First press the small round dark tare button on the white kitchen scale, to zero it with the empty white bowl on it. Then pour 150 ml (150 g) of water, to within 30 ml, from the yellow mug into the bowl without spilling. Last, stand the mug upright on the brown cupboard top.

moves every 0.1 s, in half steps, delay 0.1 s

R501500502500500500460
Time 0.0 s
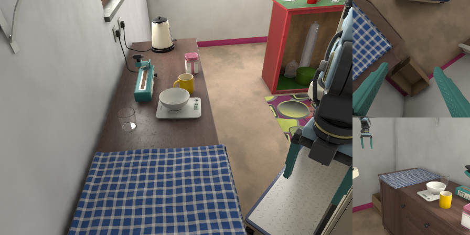C538 R558605324500600500572500431080e603508397

R500502509500502500460
R498506522500506500460
R491510543500512500460
R484516568500520500460
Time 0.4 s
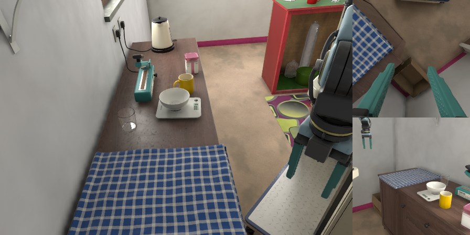C538 R557606327501600500570500428053e603507398

R479522584500528500460
R479524593500532500460
R478524595500534500500
R478522594500536500500
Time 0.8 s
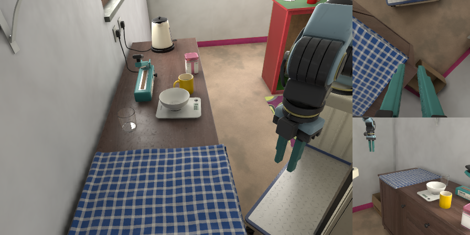C538 R552612348501600500550500413013e605503408

R477522589500536500500
R480520586500534500500
R481520583501534502500
R482520580501536502500
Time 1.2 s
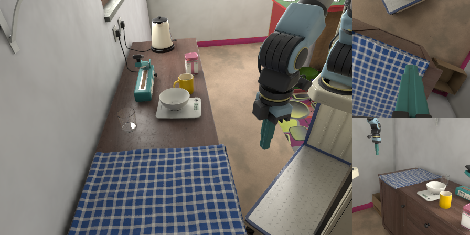C538 R547616367500600500524500403000e606500414

R482520577500536500500
R482520577500536500500
R482518576500536500500
R483518575500534500500
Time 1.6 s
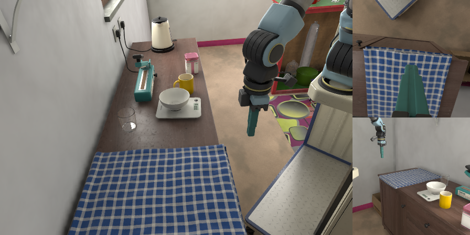C538 R542620384500600499496499400000e606499418

R483518575500534500500
R482518573501536502500
R484518572503536501500
R483518570500534500500
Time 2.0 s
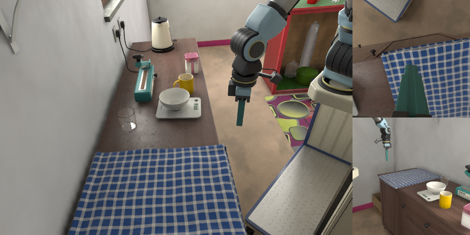C538 R539624398500600500473500404000e604499421

R483518570500534500500
R483518570500536500500
R485518569500536500500
R486518571500534500500
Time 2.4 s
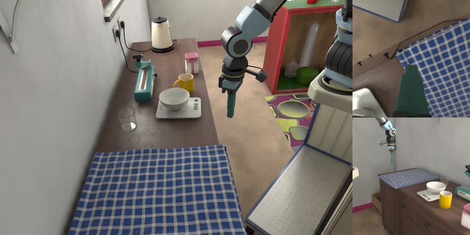C538 R535628414500600499448500415000e600500423

R483518570501534502500
R483518570501536502500
R483518570500536500500
R484516572500534500500
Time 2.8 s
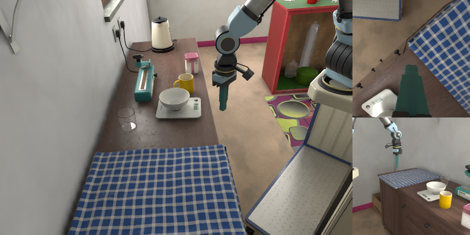C538 R531632429500600500427500432000e595502426

R484518572502534499500
R484518572500536500500
R484518572501536502500
R483518575501534502500
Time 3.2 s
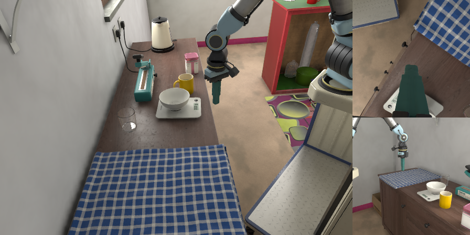C538 R526636447500600500410500457000e586506430

R482520573500534500500
R482520577500536500500
R482520577501536502500
R482520577501534502500
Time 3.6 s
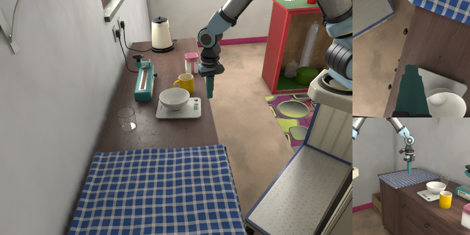C538 R522640464500600500401500483000e578511435

R482522580500534500500
R481526583500536500500
R480528586501536502500
R479528588501534502500
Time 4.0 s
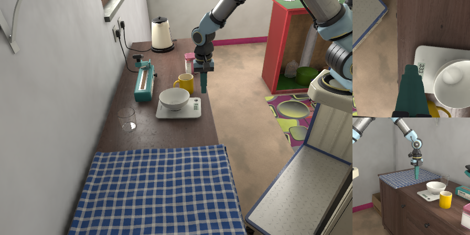C538 R517646482500600500401500511000e569519443

R479532588500534500500
R479538588500534500500
R482540577501528502500
R488538558501522502500
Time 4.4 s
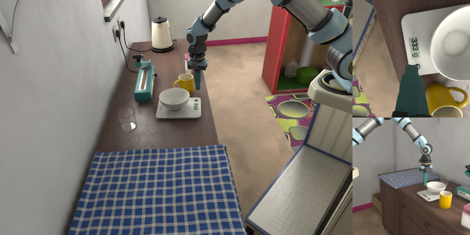C538 R512654501500600500406500535000e559530453

R493532538501514502500
R497526520501508502500
R499514507500504500500
R503506501502502499500
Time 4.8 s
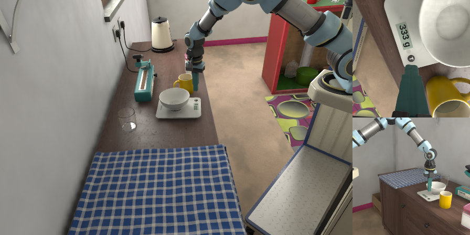C538 R511659506500600500409500542000e556535456

hold
hold
hold
hold
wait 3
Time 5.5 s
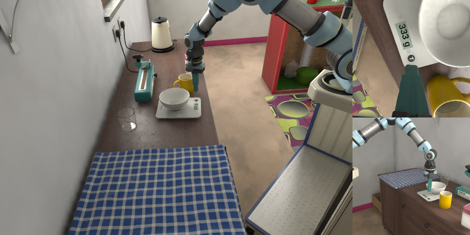C538 R511659506500600501409500542000e556535456

R504516498498500501500
R504534500
R503546501
R501548502
R503540501
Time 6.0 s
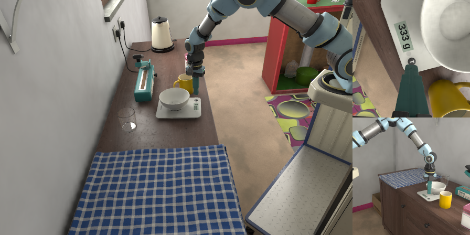C538 R511666506500600500409500542000e554539458

R503530501
R502522499
R503518501
R503514501
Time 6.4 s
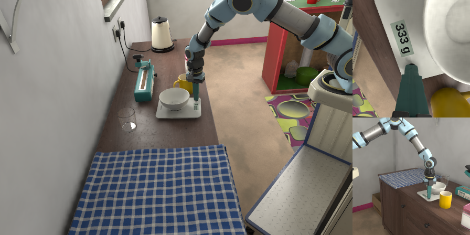C538 R511673506500600500409500542000e551543460

R503512501
hold
R503512501
hold
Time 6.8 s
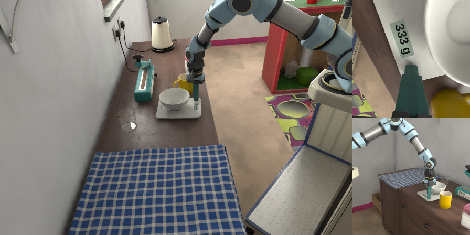C538 R511674506500600500409500542000e551543460

hold
R503500501
R501484502500502500500
R497454504502512499500
R495424507504522500500
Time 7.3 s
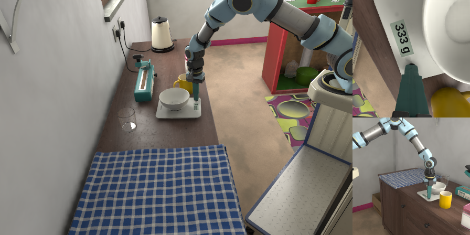C538 R511671506500600500410500544000e552543460

R490418510504528498500
R483426516504532498540
R474438523505532497540
R466448530504532495540
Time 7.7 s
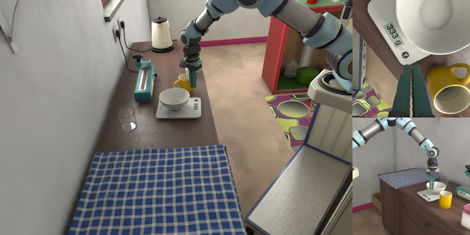C538 R507654509502600503422500563007e554537453

R457464534504532495540
R451478540504532495535
R447488542503532496500
R445494545503532496500
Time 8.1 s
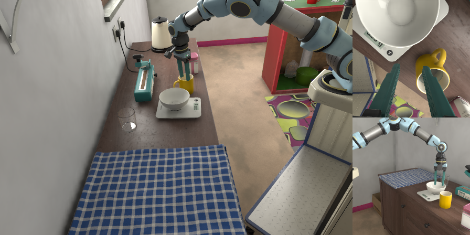C538 R495646518508600505443500582048e548547456

R447502542503528496500
R454508536502522499500
R467508527503514501500
R482508517502508499500
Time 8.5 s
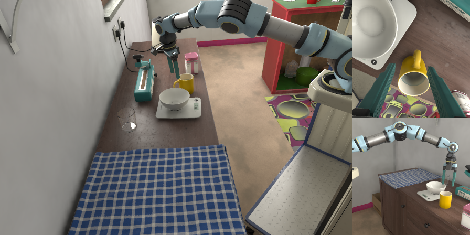C538 R486647526511599505457500590056e545559464

R492504506500504500500
hold
hold
hold
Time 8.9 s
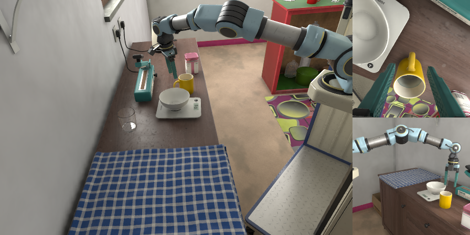C538 R484648527511599505460500591056e544564467

R505514502
R508530502
R509552504
R512568505500502500476
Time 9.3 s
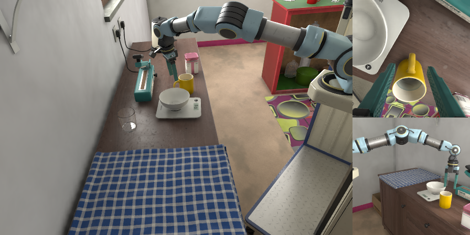C538 R485654528511599505459500591056e543567468

R513576507
R512572505
R510556502e492534493
R507540501
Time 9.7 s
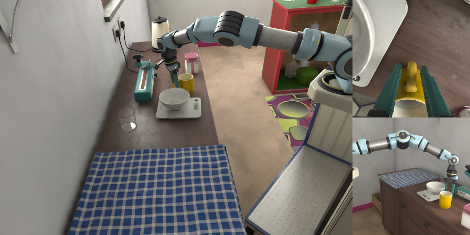C538 R487670529511599505460500592032e542575468

R505524502
R504510503
R503504501
hold
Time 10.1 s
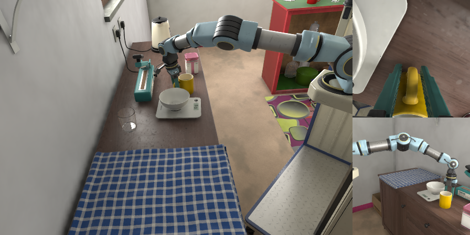C538 R487673529511599505460500592032e541577469

R503500501500500500468
hold
hold
hold
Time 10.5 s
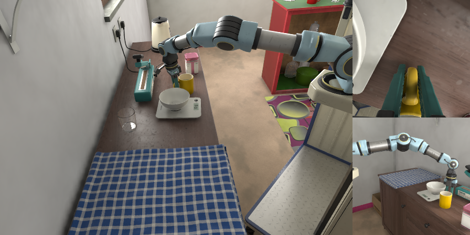C538 R487673529512599505460500592014e541577469

hold
hold
R504500498501500502500
hold
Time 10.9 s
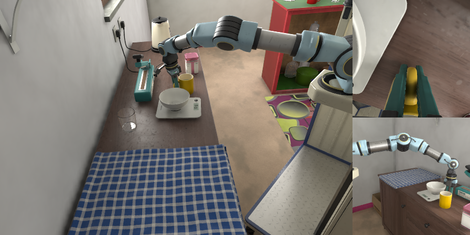C538 R487673529511599505460500592014e541576469

hold
hold
R503496501
R503488501
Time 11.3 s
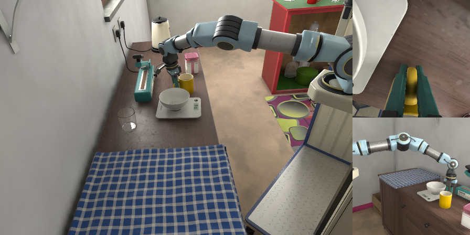C538 R487673529511599505460500592014e541576468

R503470501500500500500
R503448496502496499500
R501424488502492499500
R496414480501490497500
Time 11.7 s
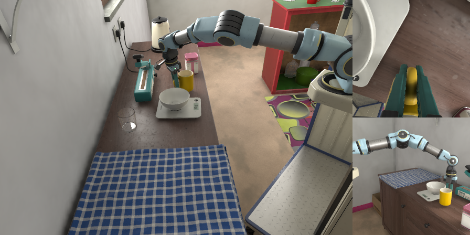C538 R487666528510599505458500591014e542572467

R489418463501488497500
R481432442499486498500
R474448430500484500500
R469466421502484499500
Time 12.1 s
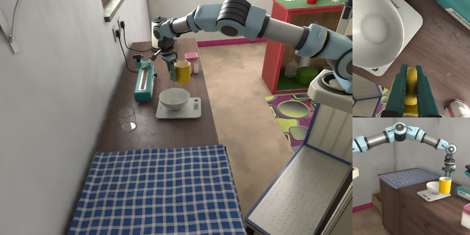C538 R482648516510599506448500585014e543559458

R466480416500484500500
R466486416498484501500
R469484417493484508500
R469482417488484516500
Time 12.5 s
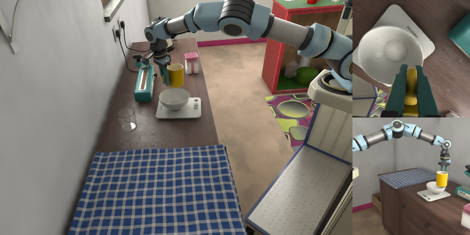C538 R474645498506600504438500578014e544555448

R474482426484486517500e513470473
R477482431483488518500e512474480
R480482438483488518500e511476487
R481484442483490516500e510480493
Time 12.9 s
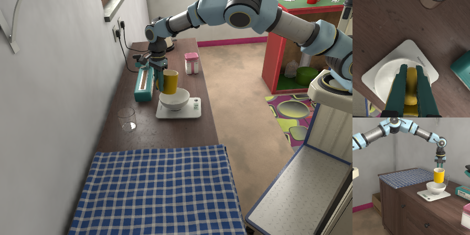C538 R468642482491599491430500572014e547547444

R483488450488492511500
R487490459491494509500
R490494469494496506500
R497494481497498504500
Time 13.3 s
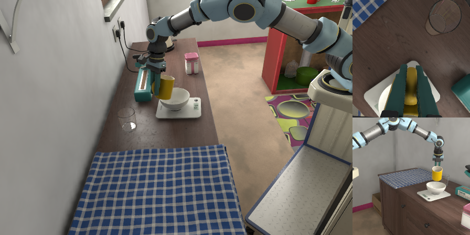C538 R465640473484597483427500568014e548544444

R500496491
hold
hold
hold
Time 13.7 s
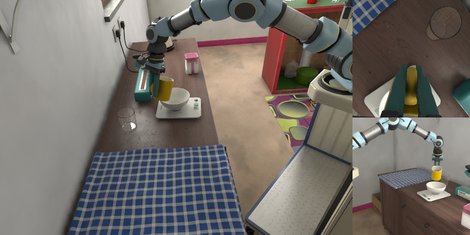C538 R464640471483597482427500568014e549543443

hold
hold
R504496503
hold
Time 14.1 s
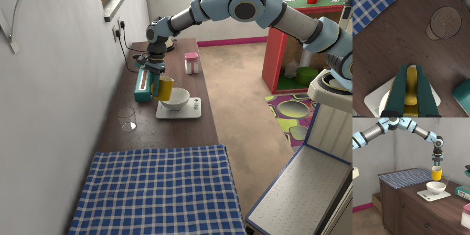C538 R464640471483597482427500568014e549543443

R505496502
R505496502
hold
hold
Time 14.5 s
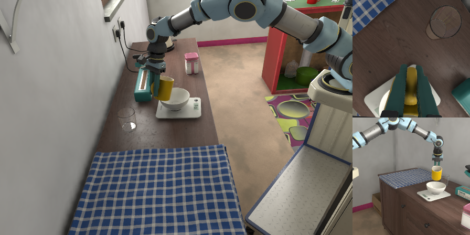C538 R464640471483597482427500568014e549543444

hold
hold
hold
R505496502498500501500
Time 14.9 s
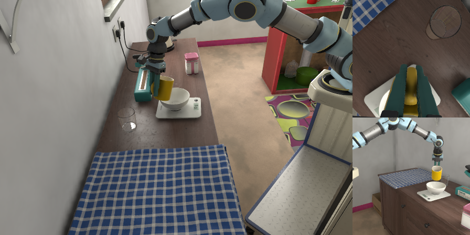C538 R464640471483597482427500568014e549543444

R508494507492500506500
R514494513486500512500
R518498517480500518500
R522502520476500522500
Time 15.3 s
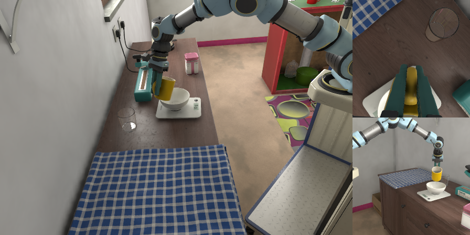C538 R466640474474592471427500568014e552539451

R525504521476498522500
R523502522476498522500
R521496518477500521500
R517490516478500518500
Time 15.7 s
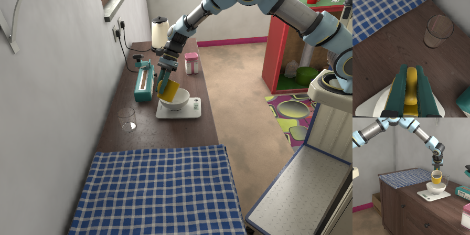C538 R469641478460581456426500567014e556537462

R512486510482500517500
R508486507485500515500
R509488504486500512500
R509490504488500511500
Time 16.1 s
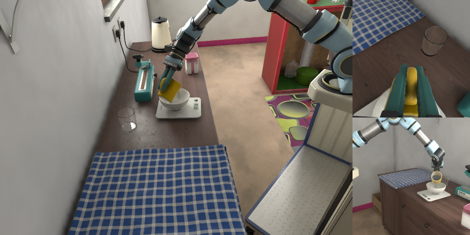C538 R471638479449567445426500568014e560537474

R507492505490500510500
R507492505489500508500
R507492505489500508500
R509492504490500510500
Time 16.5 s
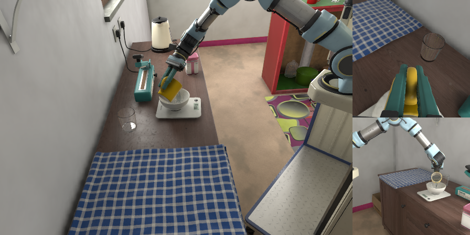C538 R472636480445557439426500568014e562539480

R508492507490500510500
R507492505488500511500
R508494507490500510500
R510494506490500510500
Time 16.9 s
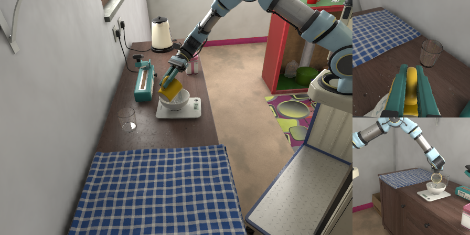C538 R473635481441548435426500568014e563541484

R510494506490500510500
R508494507490500510500
R508494507490498510500
R509494509490500510500
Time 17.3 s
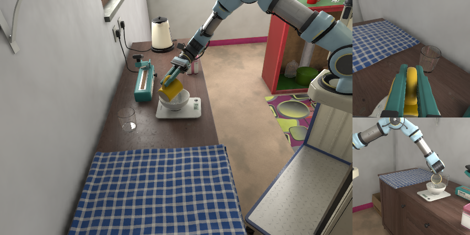C538 R474634483437538432426500568014e564543489

R508494507490500510500
R506494503492500506500
R504492500502500499500
R499488494511500492500e490480469
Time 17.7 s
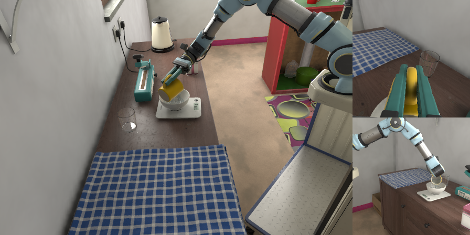C538 R475633484436531430426500568014e565546493

R493490488517500484500e487472455
R491496487519500481500e488472452
R493500490520500482500e488474452
R493502490522500482500
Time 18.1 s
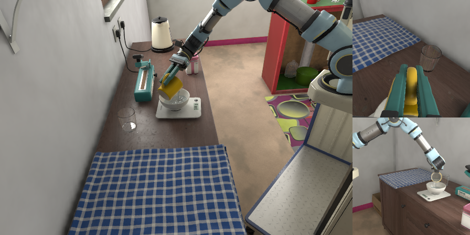C538 R473632482440547434426500567014e564541486

R493502490522500482500
R494504492522500482500
R497506495522502482500
R497504495520502482500
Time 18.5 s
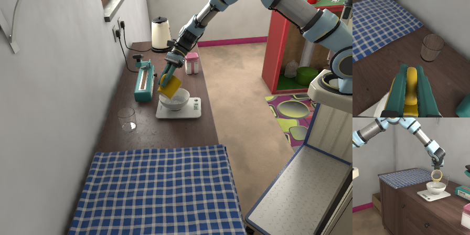C538 R471634480449565444426500567014e562536476

R498504496515500485500
R499504498512500489500
R502502499
hold
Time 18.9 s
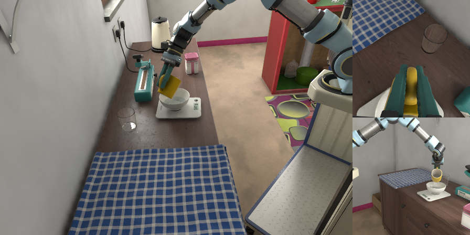C538 R471635479456576452426500568014e560534468

hold
hold
hold
hold
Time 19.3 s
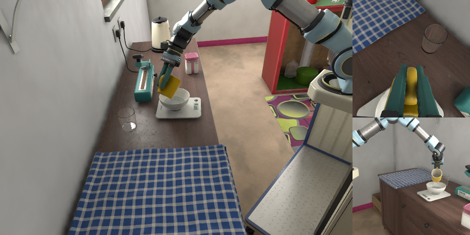C538 R471635479456575452427500568014e560534468

R509498513504502498500
R516498530508504494500
R525500550511508487500
R528504565517512482500
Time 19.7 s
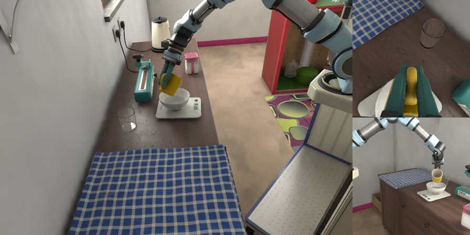C538 R473635483457579456428500569014e560534468

R528506569521514480500
R526506565521514480500
R523508565520514478500
R523512565519514476500
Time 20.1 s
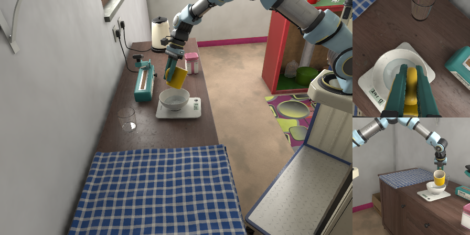C538 R478637498467590472436500577014e559534465

R522518563519514476500
R523522565519516476500
R523530565518516474500
R524538566518514474500
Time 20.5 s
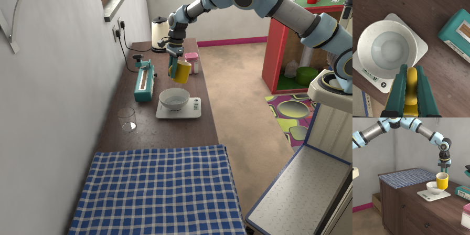C538 R483643514484598490446500584014e552543463

R523552565516514475500
R522564558514514475500
R516576546513512477500
R510584531512512480500
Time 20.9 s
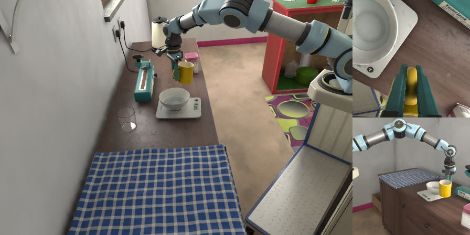C538 R487654526501600500454501589014e547555466

R507576517508510485500
R502562508506506490500
R501540502
R502526499
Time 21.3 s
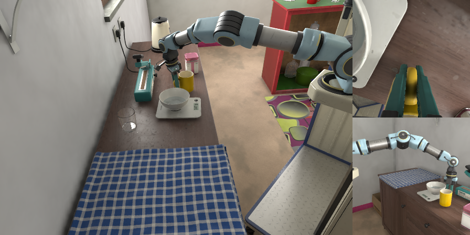C538 R487671529511599505460500592014e542574469

R502512499
R503506501
R503500501
hold
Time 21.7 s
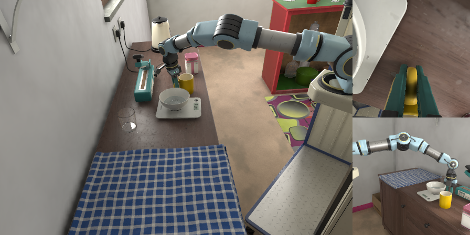C538 R487673529511599505460500592014e542576469

hold
R503502501500500500540
R503502501500500500540
R504502500500500500540
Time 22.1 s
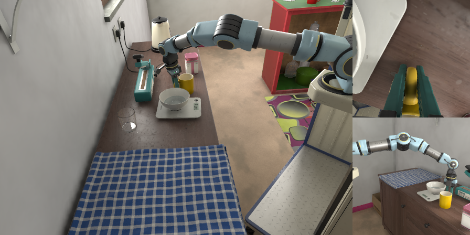C538 R487673529511599505460500592021e542576469

R504500498
hold
hold
hold
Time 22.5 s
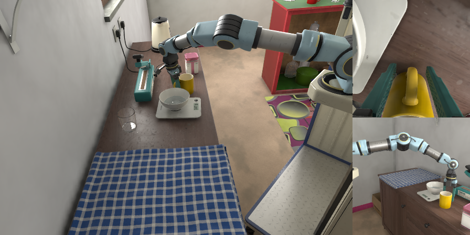C538 R488673529511599505460500592056e542576469

hold
hold
hold
R502498499
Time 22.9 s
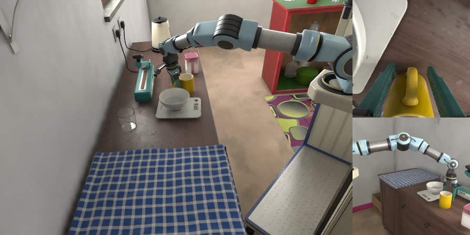C538 R488673529511599505460500592056e542576469

R500490500
R500476500e498496488
R496458497
R494442494
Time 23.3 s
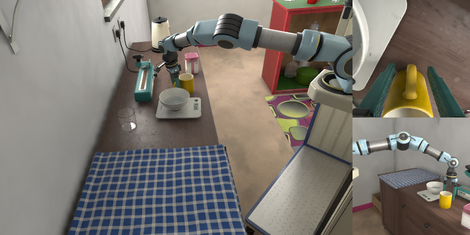C538 R487670529511599505460500592056e542575469

R494432497
R494430497
R494434497
R495438496
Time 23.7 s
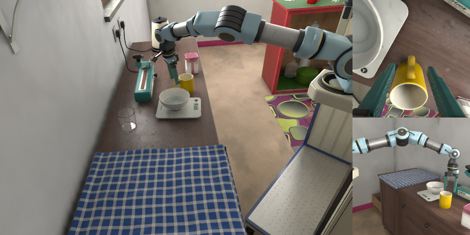C538 R485655528511599505460500592056e543568467

R498454496
R499470498
R500486500
hold
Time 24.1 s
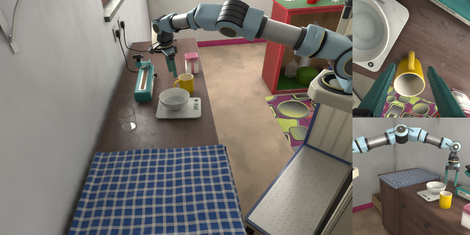C538 R484646528511599505460500592056e544564467

hold
hold
hold
hold
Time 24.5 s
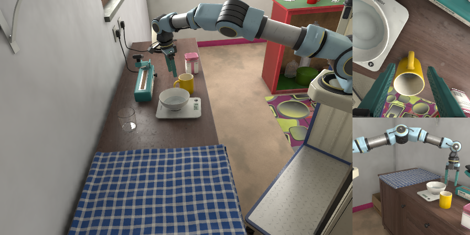C538 R484646528511599505460500592056e544564468

hold
hold
hold
hold
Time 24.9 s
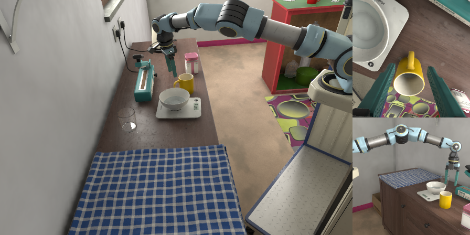C538 R484646528511599505460500592056e544564468

hold
hold
hold
hold
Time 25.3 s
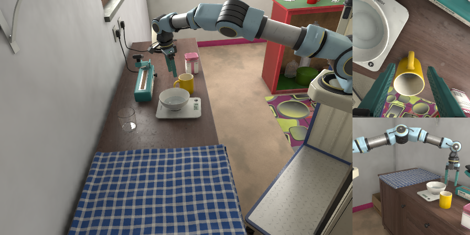C538 R484646528511599505460500592056e544564468

hold
hold
hold
hold
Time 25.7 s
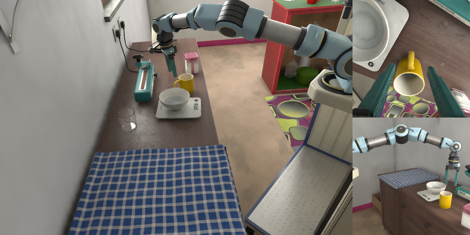C538 R484646528511599505460500592056e544564468

hold
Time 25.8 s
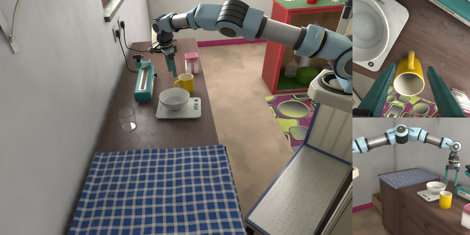C538 R484646528511599505460500592056e544564468

hold
hold
hold
hold
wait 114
done
